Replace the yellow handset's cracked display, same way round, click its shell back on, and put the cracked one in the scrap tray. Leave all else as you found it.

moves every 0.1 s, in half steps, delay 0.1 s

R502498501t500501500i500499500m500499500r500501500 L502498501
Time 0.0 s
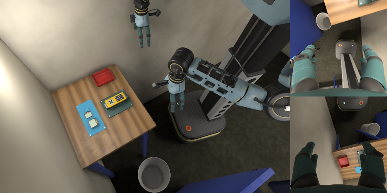C562 R496653425500600500527500404112t519434631i519566631m481566631r481434631e555614472 L529659340500600500473500596111t519566631i519434631m481434631r481566631e597606305

Rt500512500i500488500m500488500r500512500 L511500515
L523500538
Rt500511499i500489499m500489499r500511499 L537500563
Rt500511499i500490499m500490499r500510499 L548498583
Rt500512500i500489500m500489500r500511500 L558498595
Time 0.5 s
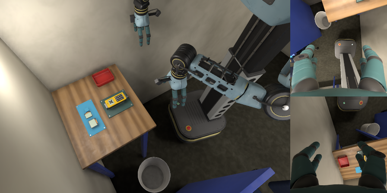C562 R496653425500600500527500404089t519448631i519553631m481553631r481447631e555614472 L532659346500600500473500596111t519566631i519434631m481434631r481566631e597607306

Rt500513500i500488500m500488500r500512500 L564498607
Rt500513500i500488500m500488500r500512500 L565498609
Rt500512500i500488500m500488500r500512500 L563500608
Rt500512500i500488500m500488500r500512500 L558500600e501522546
Rt500505500i500489500m500489500r500511500 L552500589
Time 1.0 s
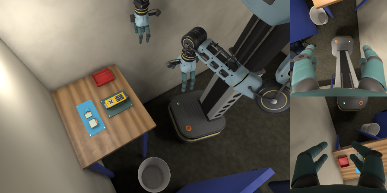C562 R496653425500600500527500404053t519467631i519536631m481536631r481464631e555614472 L544659367500600500473500596111t519566631i519434631m481434631r481566631e600613314

Rt500504500i500495500m500495500r500505500 L540498566
Rt500501500
Rt500510498i500487497m500487497r500513497
R503500499t500502499i500496499m500496499r500504499
Rt500511497i500482495m500482495r500518495
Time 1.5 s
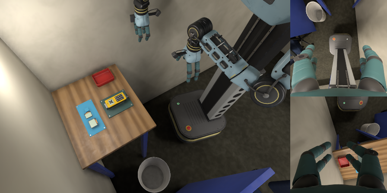C562 R496653425500600500527500404031t519477630i519524630m481524630r481476630e555614472 L549659377500600500473500596111t519566631i519434631m481434631r481566631e600616320

Rt500496501i500504501m500504501r500496501
hold
hold
hold
R504498500 L504500500
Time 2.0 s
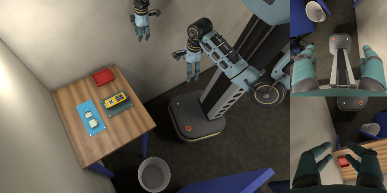C562 R496653425500600500527500404036t519474631i519526631m481526631r481474631e555614472 L549659377500600500473500596111t519566631i519434631m481434631r481566631e600616320

hold
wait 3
R502498501 B501500503
B503500509
B507500518
B510500528
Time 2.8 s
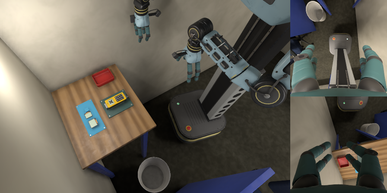C562 R496653424500600500528500404037t519474631i519527631m481527631r481473631e554614471 L550659376500600500472500596111t519566631i519434631m481434631r481566631e600616320

B513500537
B516501546
B519501553
B521501560
B523501566
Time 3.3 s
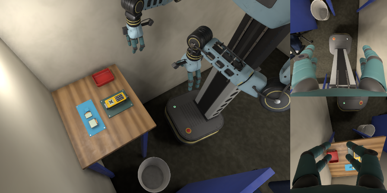C562 R487653403500600500542500409037t519474631i519527631m481527631r481473631e538614458 L547659364500600500458500591111t519566631i519434631m481434631r481566631e606616316

B525501572
B527501576
B528502579
B529502581
B529502582
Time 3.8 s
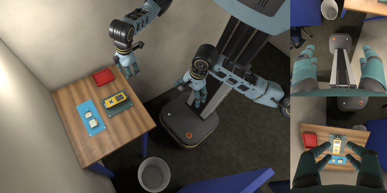C562 R480653363500600500565500424037t519474631i519527631m481527631r481473631e514614429 L549659341500600500435500576111t519566631i519434631m481434631r481566631e618616311

B528502582
B528502581
L506498502 B528501579
B526501575
B524501570
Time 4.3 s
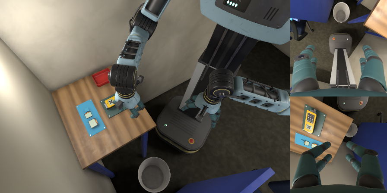C562 R486653317500600500585500447037t519474631i519527631m481527631r481473631e498614391 L557659317500600500415500553111t519566631i519434631m481434631r481566631e633616309

B523501565
B521501559
B518501552
B516501544
B513500536
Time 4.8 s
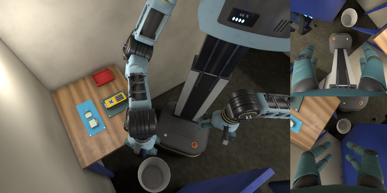C562 R499653284500600501595500468037t519474631i519527631m481527631r481473631e494614359 L569659301500600500405500532111t519566631i519434631m481434631r481566631e644616311

B509500527
B506500517
B503500508
hold
hold
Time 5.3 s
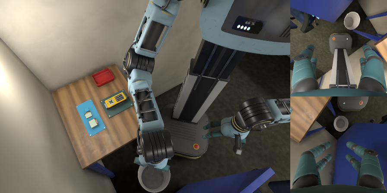C562 R506653273500600501597500476037t519474631i519527631m481527631r481473631e494614347 L574659295500600500403500524111t519566631i519434631m481434631r481566631e648616312

R501498503
hold
hold
R493504517500504500500
R484512534500508500500
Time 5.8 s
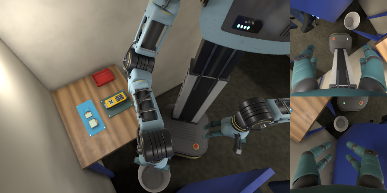C562 R506653273500600500597500476037t519474631i519527631m481527631r481473631e494614347 L574659296500600500403500524111t519566631i519434631m481434631r481566631e648616312

R470522563500516500500
R458532586500522500500
R448538604500528500500
R442542614500530500500
R440544618499530502500
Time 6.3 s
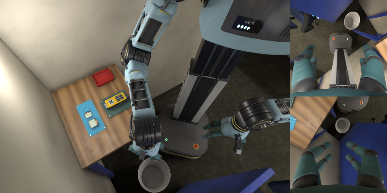C562 R500658284500600500594500466037t519474631i519527631m481527631r481473631e491615360 L574659296500600500403500524111t519566631i519434631m481434631r481566631e648616312

R440544620499530502500e494486623
R440544620501532503500
R439544622502532501500
R439544622502532501500
R439544622502532501500
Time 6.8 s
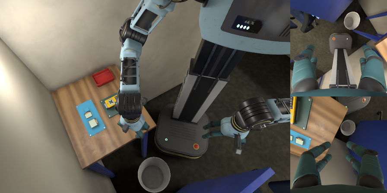C562 R487667308500600499585499447037t519474631i519527631m481527631r481473631e490612384 L574659296500600500403500524111t519566631i519434631m481434631r481566631e648616312

R437544621501532503500
R437544621501532503500e533464587
R439544622501532503500
R439544622502532501500
R439544622502532501500
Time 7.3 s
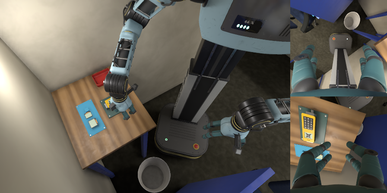C562 R475676331501600500571499430037t519474631i519527631m481527631r481473631e494605404 L574659296500600500403500524111t519566631i519434631m481434631r481566631e648616312

R440546620501530503500
R447550608501528503500
R456554590501524503500
R472556562
R485556535
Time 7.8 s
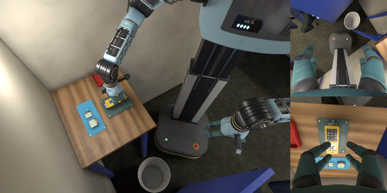C562 R463685353500600500555500417037t519474631i519527631m481527631r481473631e500600413 L574659296500600500403500524111t519566631i519434631m481434631r481566631e648616312

R496542514
hold
hold
hold
hold
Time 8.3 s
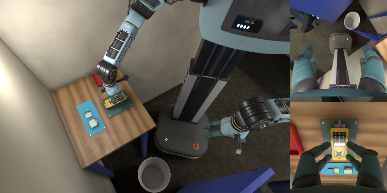C562 R461693357500600500553500415037t519474631i519527631m481527631r481473631e500601412 L574659296500600500403500524111t519566631i519434631m481434631r481566631e648616312

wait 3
R503498499
hold
hold
R503510497
R503522497498502499500
R505528498
R503524497
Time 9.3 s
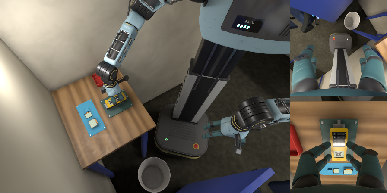C562 R461695357500600500552500415037t519474631i519527631m481527631r481473631e500602411 L574659296500600500403500524111t519566631i519434631m481434631r481566631e648616312

R503516499
hold
hold
hold
R502502501500500500500
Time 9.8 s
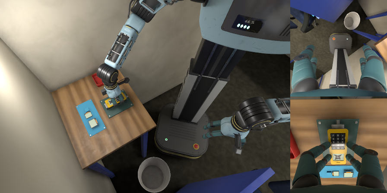C562 R461698356500600500552500415037t519474631i519527631m481527631r481473631e500603409 L574659296500600500403500524111t519566631i519434631m481434631r481566631e648616312

hold
Rt500504500i500494500m500494500r500505500
Ri500490500m500490500r500510500
Rt500504500i500501500m500501500r500504500
Rt500504500r500505500
Rt500500501i500498500m500498500r500501500
Rt500511497i500479494m500480494r500518494
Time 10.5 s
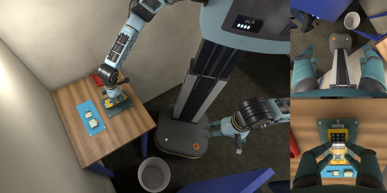C562 R461697357500600500552500415031t519477631i519524631m481524631r481477631e500603409 L574659296500600500403500524111t519566631i519434631m481434631r481566631e648616312

Rt500522490i500463483m500463483r500534483
Rt500530484i500456472m500456472r500544472
hold
Rt500530485
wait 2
R504498500
R504492500
R504486500
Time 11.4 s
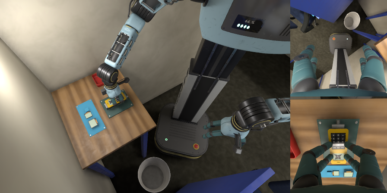C562 R461697357500600500552500415028t519478631i519521631m481521631r481478631e500603410 L574659296500600500403500524111t519566631i519434631m481434631r481566631e648616312

R504480500
R504474500e504496506
R504478502
hold
hold
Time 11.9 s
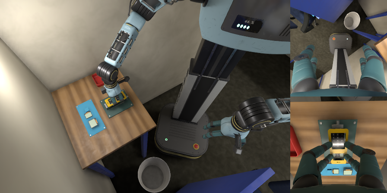C562 R462694356500600500552500415028t519478631i519521631m481522631r481478631e501602411 L574659296500600500403500524111t519566631i519434631m481434631r481566631e648616312

hold
hold
R502498501
hold
R503496499
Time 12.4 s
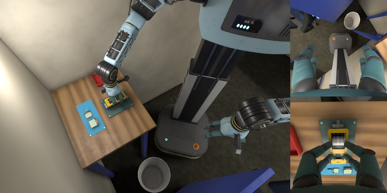C562 R461693357500600500552500415028t519478631i519521631m481522631r481478631e501602411 L574659296500600500403500524111t519566631i519434631m481434631r481566631e648616312

R510490487
R521484470
R538484440
R555490414
R564496397
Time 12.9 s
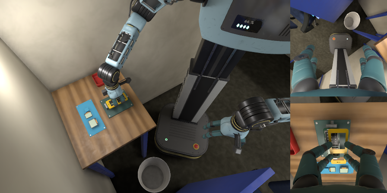C562 R465691351500600500552500415028t519478631i519521631m481521631r481478631e501603410 L574659296500600500403500524111t519566631i519434631m481434631r481566631e648616312

R568504392
R559532405
R545560428
R529576456
R515574478
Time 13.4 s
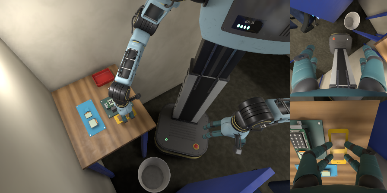C562 R476697333500600500552500414028t519478631i519521631m481522631r481478631e502611399 L574659296500600500403500524111t519566631i519434631m481434631r481566631e648616312

R508558492
R504542500
R503524503
hold
hold
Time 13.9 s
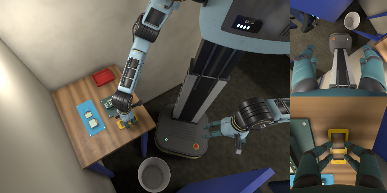C562 R477707331500600500552500415028t519478631i519521631m481521631r481478631e503615392 L574659296500600500403500524111t519566631i519434631m481434631r481566631e648616312

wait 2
Rt500527487i500460476m500459476r500541476
Rt500516494i500475489m500475489r500526489
Rt500502499i500496498m500496498r500504498
Rt500496500i500504500m500504500r500496500
Ri500505500m500505500r500495500
Rt500495501i500506501m500506501
Rt500496501i500505501m500505501r500495501
Rt500497501i500502501m500502501
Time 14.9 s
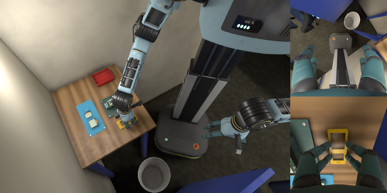C562 R477707331500600500552500415035t519475631i519526631m481526631r481475631e503615392 L574659296500600500403500524111t519566631i519434631m481434631r481566631e648616312

R501490503t500497501i500499500m500499500
R501470503i500499500m500499500e505496513
R498442504t500505500i500495500m500494500r500504500
R496414505i500495500
R479412519t500506500r500506500
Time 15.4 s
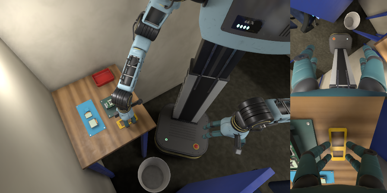C562 R477702331500600500552500414034t519475632i519525631m481524631r481474631e504614394 L574659296500600500403500524111t519566631i519434631m481434631r481566631e648616312

R453430541t500504499i500494499m500494499r500506499
R426456563t500509497i500486496m500487496r500514496
R410478575t500500499i500499500m500501500r500501500
R404490579t500498501i500503501m500504501e473470530
R407496578e476474522
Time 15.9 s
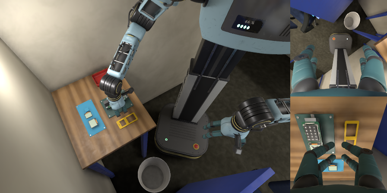C562 R466691340500600500552500414018t519482630i519516630m481517630r481483630e499608402 L574659296500600500403500524111t519566631i519434631m481434631r481566631e648616312

R423506566
R446518547m500501500
R469524528i500501500
R486518514
hold
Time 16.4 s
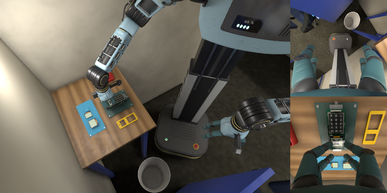C562 R453694351501600500552499415025t519479631i519520631m481521631r481480631e495605405 L574659296500600500403500524111t519566631i519434631m481434631r481566631e648616312

hold
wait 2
R504506502
R504514502
R504518502
R502518501
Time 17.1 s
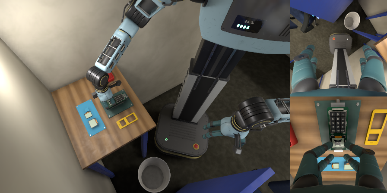C562 R452696351500600500552500415026t519479631i519521631m481521631r481480631e495605404 L574659296500600500403500524111t519566631i519434631m481434631r481566631e648616312

hold
hold
hold
Rt500505500i500495500m500495500r500505500
Ri500499500
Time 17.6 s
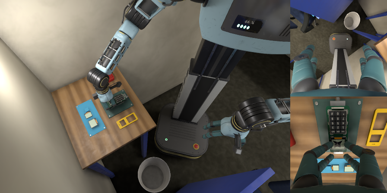C562 R452698351500600500552500415025t519480631i519521631m481521631r481480631e495606403 L574659296500600500403500524111t519566631i519434631m481434631r481566631e648616312

Rt500505500m500495500r500505500
Rt500503499i500496499m500497499r500503499
Rt500506497i500490497m500493497r500507497
hold
Rt500506498i500490497m500493497r500507497
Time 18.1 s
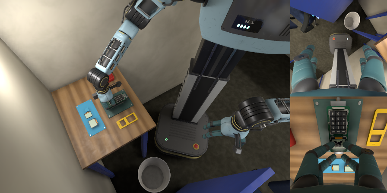C562 R452698351500600500552500415018t519483630i519517630m481513629r481488630e495606403 L574659296500600500403500524111t519566631i519434631m481434631r481566631e648616312

Rt500507498i500489497m500494498r500506498
Rt500508498i500488497m500495499r500505499
Rt500509498i500487496m500496499r500505499
Rt500510497i500486495m500495498r500505498
Rt500511496i500485494m500494497r500506497
Rt500512496i500483494m500493497r500506497
R502500501t500513495i500482492m500492496r500507496
R502490501
R500478504
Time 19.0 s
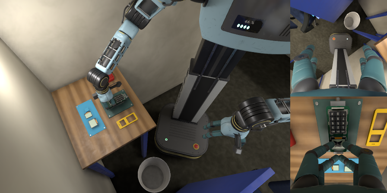C562 R452698351500600500552500415018t519483631i519517631m481506627r481494627e495606403 L574659296500600500403500524111t519566631i519434631m481434631r481566631e648616312

R497464518
R491458542
R483468573
R473482601
R467494621
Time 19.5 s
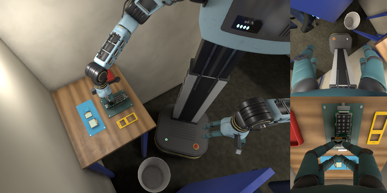C562 R451692356500600500552500414018t519483631i519517631m481506627r481494627e495602408 L574659296500600500403500524111t519566631i519434631m481434631r481566631e648616312

R464498630
R463500632
R463502632502498501500
R464506628e508480518
R468512619
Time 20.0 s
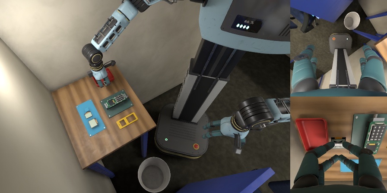C562 R443692381501600500552499415018t519483631i519517631m481506627r481494627e497595416 L574659296500600500403500524111t519566631i519434631m481434631r481566631e648616312

R479526589
R489538554
R495532524
R499520508
hold
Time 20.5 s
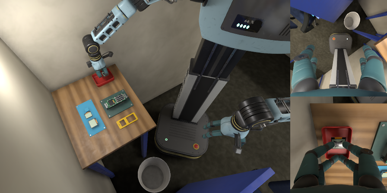C562 R439697397500600500553500415018t519483631i519517631m481506627r481494627e497595415 L574659296500600500403500524111t519566631i519434631m481434631r481566631e648615312

hold
hold
R503498499
R503502499
R502520501
R501540503
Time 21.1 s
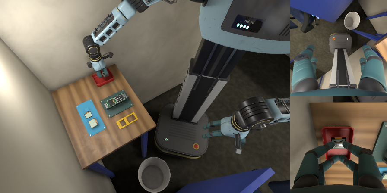C562 R439698397500600500553500415018t519483631i519517631m481506627r481494627e496596415 L574659296500600500403500524111t519566631i519434631m481434631r481566631e648615312

R498548504
R499542502
R502528501
hold
hold
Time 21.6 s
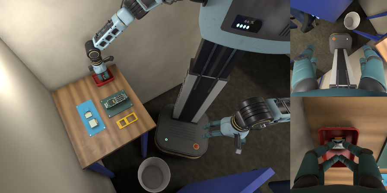C562 R438706397500600500553500415018t519483631i519517631m481506627r481494627e494600410 L574659296500600500403500524111t519566631i519434631m481434631r481566631e648615312

R502500501
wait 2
Ri500481492r500508496
Rt500509497i500486495m500497499r500503499
Rt500502499i500496498m500507502r500493502
Rt500497500i500503500m500514503r500486503
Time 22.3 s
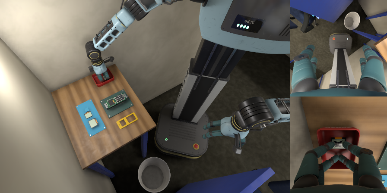C562 R438707398500600500553500415018t519483631i519517631m481506627r481494627e494601409 L574659296500600500403500524111t519566631i519434631m481434631r481566631e648615312

Rt500496500i500505500m500514503r500486503
Rt500496501i500505501
R502496501
R502476501
R502456496499498502500
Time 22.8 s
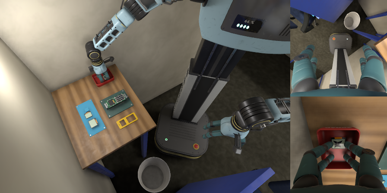C562 R438707398500600500553500415026t519479631i519521631m481520631r481480631e494601409 L574659296500600500403500524111t519566631i519434631m481434631r481566631e648615312

R498444478499482502500
R492444451500462500500
R484460418500438500500
R480478392500420500500
R476492375498408499500
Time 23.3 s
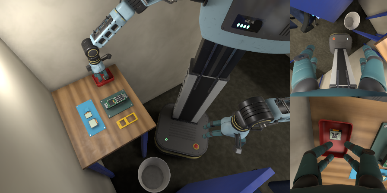C562 R437698392500600500566501425027t519478631i519521631m481521631r481479631e494596413 L574659296500600500403500524111t519566631i519434631m481434631r481566631e648615312

R475500366498402499500
R476500365500400500500
R475500366500398500500
R474500368500398500500
R474500368500400500500
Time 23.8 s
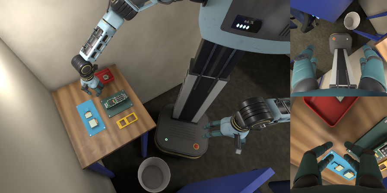C562 R432698366500600500598500481027t519478631i519521631m481521631r481479631e482597403 L574659296500600500403500524111t519566631i519434631m481434631r481566631e648615312

R475500373500402500500
R476502380499408502500
R482512408499430502500
R488522439497454501500
R496520468498476499500
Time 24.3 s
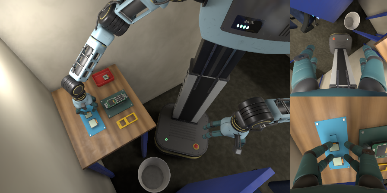C562 R427699341500600500590500543027t519478631i519521631m481521631r481479631e473600384 L574659296500600500403500524111t519566631i519434631m481434631r481566631e648615312

hold
hold
hold
hold
hold
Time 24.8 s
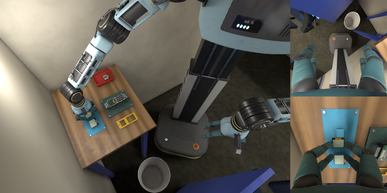C562 R427702337500600500585500553027t519478631i519521631m481521631r481479631e473602378 L574659296500600500403500524111t519566631i519434631m481434631r481566631e648615312

R499514502499502502500
R497528503499506502500
R498534504
R501528503
R501518503
hold
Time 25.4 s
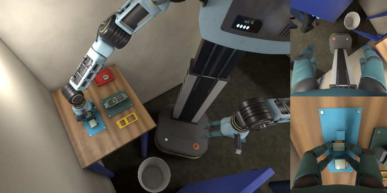C562 R426706337500600499586500551027t519478631i519521631m481521631r481479631e475604373 L574659296500600500403500524111t519566631i519434631m481434631r481566631e648615312

Ri500499500
Rt500501500i500495500m500496501r500504501
hold
Ri500495500m500495500r500505500
Ri500494500m500495500r500504500
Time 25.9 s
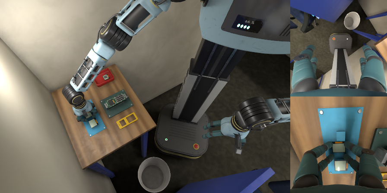C562 R426707337500600500586500550026t519478632i519520631m481519631r481482631e475604372 L574659296500600500403500524111t519566631i519434631m481434631r481566631e648615312

R502502501500500500500t500504499i500495499m500496499r500504499
Rt500507498i500490497m500492497r500508497
Rt500508498m500492497r500508497
Rt500507498i500489496m500492497r500508497
Ri500490497m500494498r500506498
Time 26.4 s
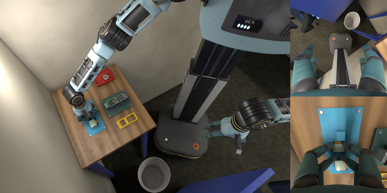C562 R426707337500600500586500550018t519482630i519516630m481510629r481490629e475604371 L574659296500600500403500524111t519566631i519434631m481434631r481566631e648615312

Rt500507498i500489496m500495498r500505498
Rt500508498i500487496m500495498r500505498
Rt500509497i500486495m500494497r500506497
Rt500510497i500485494m500493497r500507497
R503500503t500510496i500483493m500492496r500508496
R503490503500502500500t500511496i500482493m500491496r500509496
R503474503500508500500
R503446503500522500500
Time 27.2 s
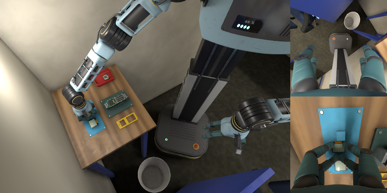C562 R426707337500600500587500550018t519483630i519516630m481506628r481494628e475604372 L574659296500600500403500524111t519566631i519434631m481434631r481566631e648616312

R507422503500538500500
R518418509498556499500e495472580
R534426518498574499500e506476580
R553448528498592499500e524488579
R569468537500604500500e540498577
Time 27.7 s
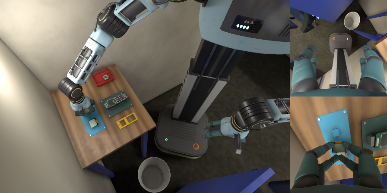C562 R428695338500600500597501525018t519483630i519516631m481506628r481494628e473599385 L574659296500600500403500524111t519566631i519434631m481434631r481566631e648616312

R582486543500612500500e556510573
R587494547500616500500e569518570
R590496550500618500500e582522564
R588500549498618499500
R579506544500606500500
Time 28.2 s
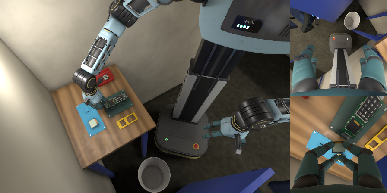C562 R443691346499600500589501453018t519483630i519516631m481506628r481494628e484601400 L574659296500600500403500524111t519566631i519434631m481434631r481566631e648616312

R567516536500588500500
R544526525501558498500
R525530513
R511524505
hold
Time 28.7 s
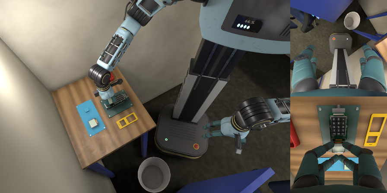C562 R454695353500600500551500414018t519483630i519516631m481506628r481494628e497605406 L574659296500600500403500524111t519566631i519434631m481434631r481566631e648615312

hold
hold
hold
R504502502500498500500
R504504502500496500500
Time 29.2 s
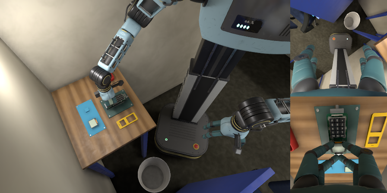C562 R455696353500600500550500413018t519483630i519516631m481506628r481494628e498606405 L574659296500600500403500524111t519566631i519434631m481434631r481566631e648615312

R502506501
R502506501
R502506501499498502500
hold
hold
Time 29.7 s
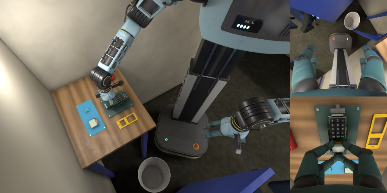C562 R455698353500600500551500414018t519483630i519516631m481506628r481494628e497606404 L574659296500600500403500524111t519566631i519434631m481434631r481566631e648615312

hold
hold
R502500501 L502498501
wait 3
R502498501
hold
hold
Rm500492496r500508496
Ri500482492m500492495r500508495
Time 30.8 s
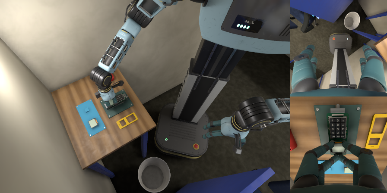C562 R455698352500600500552500414018t519483630i519516631m481506628r481494628e497606405 L574659296500600500403500524111t519566631i519434631m481434631r481566631e648615312

Rt500508497i500487495m500498498r500502498
Rt500502500i500497499m500509502r500491502
Rt500498500i500503500m500515503r500485503
Rt500497500i500504500m500514503r500486503
Rt500497501m500509502r500491502
hold
Rm500501500
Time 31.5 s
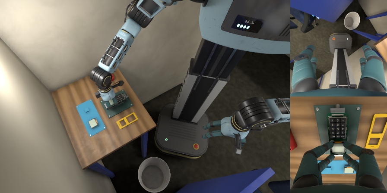C562 R455698352500600500552500414023t519480631i519519631m481520631r481480631e497606405 L574659296500600500403500524111t519566631i519434631m481434631r481566631e648615312

hold
Rm500499500r500501500
Rt500501499
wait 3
R502484501t500493500i500506500m500507500r500493500
R505470498
R523462481
R547464461m500502500
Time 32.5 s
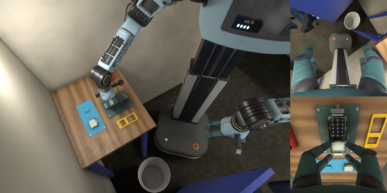C562 R455695352499600500552500414034t519475631i519525631m481525631r481475631e497605405 L574659296500600500403500524111t519566631i519434631m481434631r481566631e648615312

R569474438
R584486422
R592496415
R592506415
R575530429
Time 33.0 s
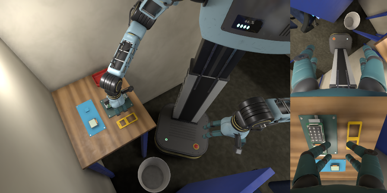C562 R469692339499600500552501414037t519474631i519526631m481526631r481473631e500608404 L574659296500600500403500524111t519566631i519434631m481434631r481566631e648615312

R553554450
R531564472
R516560487
R508540497
R504522502
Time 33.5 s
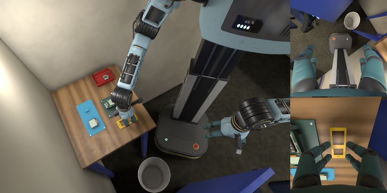C562 R477702331500600500552500414037t519474631i519526631m481526631r481473631e503613395 L574659296500600500403500524111t519566631i519434631m481434631r481566631e648615312

hold
hold
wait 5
R501500503
Re505502498
hold
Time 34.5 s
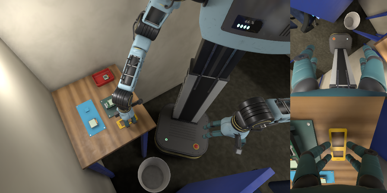C562 R477704331500600500552500414037t519474631i519526631m481526631r481473631e504614394 L574659296500600500403500524111t519566631i519434631m481434631r481566631e648615312

hold
hold
hold
R501508503
R500518504
R500524504
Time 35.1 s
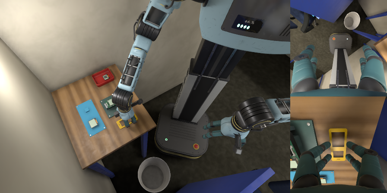C562 R477704331500600500552500414037t519474631i519526631m481526631r481473631e504614394 L574659296500600500403500524111t519566631i519434631m481434631r481566631e648615312

R501522503
R502514501
hold
hold
Rt500505500i500496500m500496500
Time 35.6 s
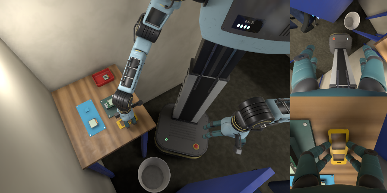C562 R477708331500600500552500414037t519473631i519526631m481526631r481473631e504615393 L574659296500600500403500524111t519566631i519434631m481434631r481566631e648615312

Rt500510500
Rt500504500m500496500
Rt500504500i500496500m500495500
Rt500499500i500496500
Ri500496500m500495500
Ri500496500m500495500
Ri500496500
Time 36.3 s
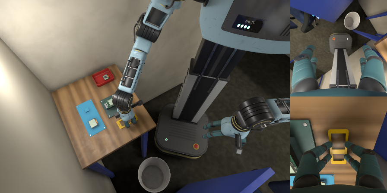C562 R477707331500600500552500414028t519477631i519521631m481521631r481473631e504615393 L574659296500600500403500524111t519566631i519434631m481434631r481566631e648615312

Rt500504499i500494499m500494498r500507499
Rt500514495i500480492m500479491r500522493
Rt500523490i500468483m500467483r500534485
Rt500526489i500464480m500464480r500535483
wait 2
R500488504
R500470504
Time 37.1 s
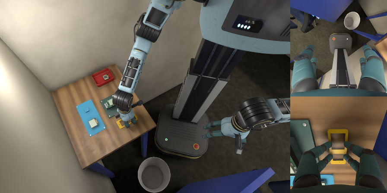C562 R477707331500600500552500414028t519477631i519521631m481520631r481477630e504615393 L574659296500600500403500524111t519566631i519434631m481434631r481566631e648615312

R498436504
R496414509
R479414539
R462432571e491460563
R442458599501498498500e491454568
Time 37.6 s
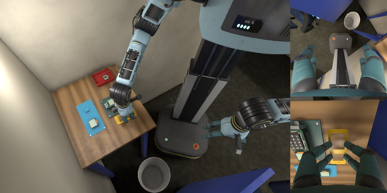C562 R475695334499600500552500414028t519477631i519521631m481520631r481477630e503612399 L574659296500600500403500524111t519566631i519434631m481434631r481566631e648615312

R432480612
R433498609
R444510594
R462520565
R481526535
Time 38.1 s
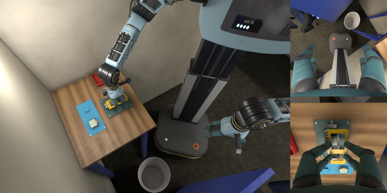C562 R463693354501600500552499415028t519477631i519521631m481520631r481477630e501603410 L574659296500600500403500524111t519566631i519434631m481434631r481566631e648616312

R495526513
R500522504
R502514501
hold
hold
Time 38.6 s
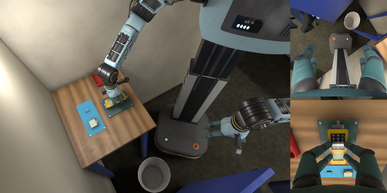C562 R461697357500600500552500415028t519477631i519521631m481520631r481477630e501603410 L574659296500600500403500524111t519566631i519434631m481434631r481566631e648616312

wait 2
R502506501
R502510501
R502512501
R502516501
R502518501
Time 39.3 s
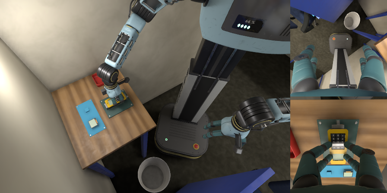C562 R461697357500600500552500415028t519477631i519521631m481520631r481477630e501603410 L575659296500600500403500524111t519566631i519434631m481434631r481566631e648616312

R501520503
hold
hold
R501518503
hold
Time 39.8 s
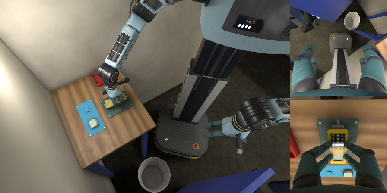C562 R462697357500600500552500415028t519477631i519521631m481520631r481477630e501604409 L575659296500600500403500524111t519566631i519434631m481434631r481566631e648616312

hold
R501514503
R501510503
R501504503
R501500503
R501498503
R501496503
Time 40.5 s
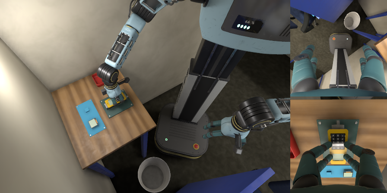C562 R462697357500600500552500415028t519477631i519521631m481520631r481477630e501603410 L574659296500600500403500524111t519566631i519434631m481434631r481566631e648616312

hold
hold
hold
R502498501500500500500
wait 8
Rt500523491i500468483m500467483r500531486
Rt500512496i500483493m500483493r500517494
Rt500500499i500501499m500501499r500501500
Rt500496500i500506500m500507500r500496500
Rt500495501i500507500m500508500r500495501
Rm500506501
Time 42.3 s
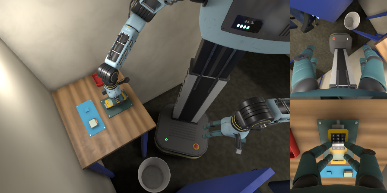C562 R461697357500600499552500415029t519476630i519522630m481522631r481476630e501603410 L574659296500600500403500524111t519566631i519434631m481434631r481566631e648616312

Rt500499500i500503500r500498500
Rt500499500i500502500r500499500
R502488501t500490500i500511500m500510500r500490500
R502468501
R507442494i500508500
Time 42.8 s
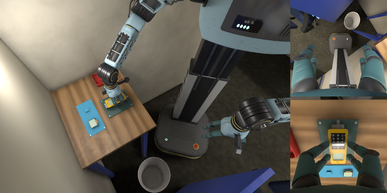C562 R461696357500600500552500415049t519467631i519532631m481532631r481468631e501603410 L574659296500600500403500524111t519566631i519434631m481434631r481566631e648616312

R515422480
R525412465
R531412450
R533424451
R529440456
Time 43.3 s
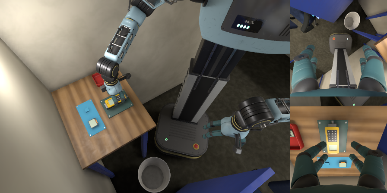C562 R465681351500600499552500415058t519463631i519537631m481537631r481463631e501600414 L574659296500600500403500524111t519566631i519434631m481434631r481566631e648616312

R521460470
hold
hold
hold
hold
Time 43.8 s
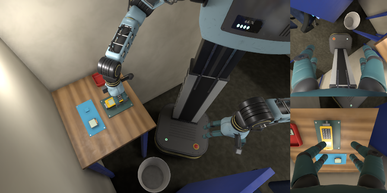C562 R468675346500600500552500415058t519463631i519537631m481537631r481463631e500600413 L574659296500600500403500524111t519566631i519434631m481434631r481566631e648616312

R502498501
hold
R503496499
hold
hold
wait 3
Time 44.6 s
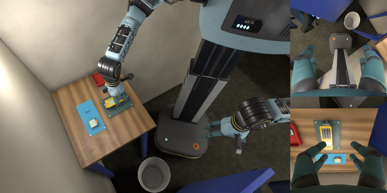C562 R468675346500600500552500415058t519463631i519537631m481537631r481463631e499600413 L574659296500600500403500524111t519566631i519434631m481434631r481566631e648616312

hold
hold
hold
hold
hold
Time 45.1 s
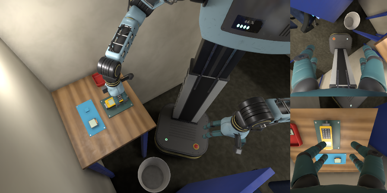C562 R468675346500600500552500415058t519463631i519537631m481537631r481463631e499600413 L574659296500600500403500524111t519566631i519434631m481434631r481566631e648616312

done
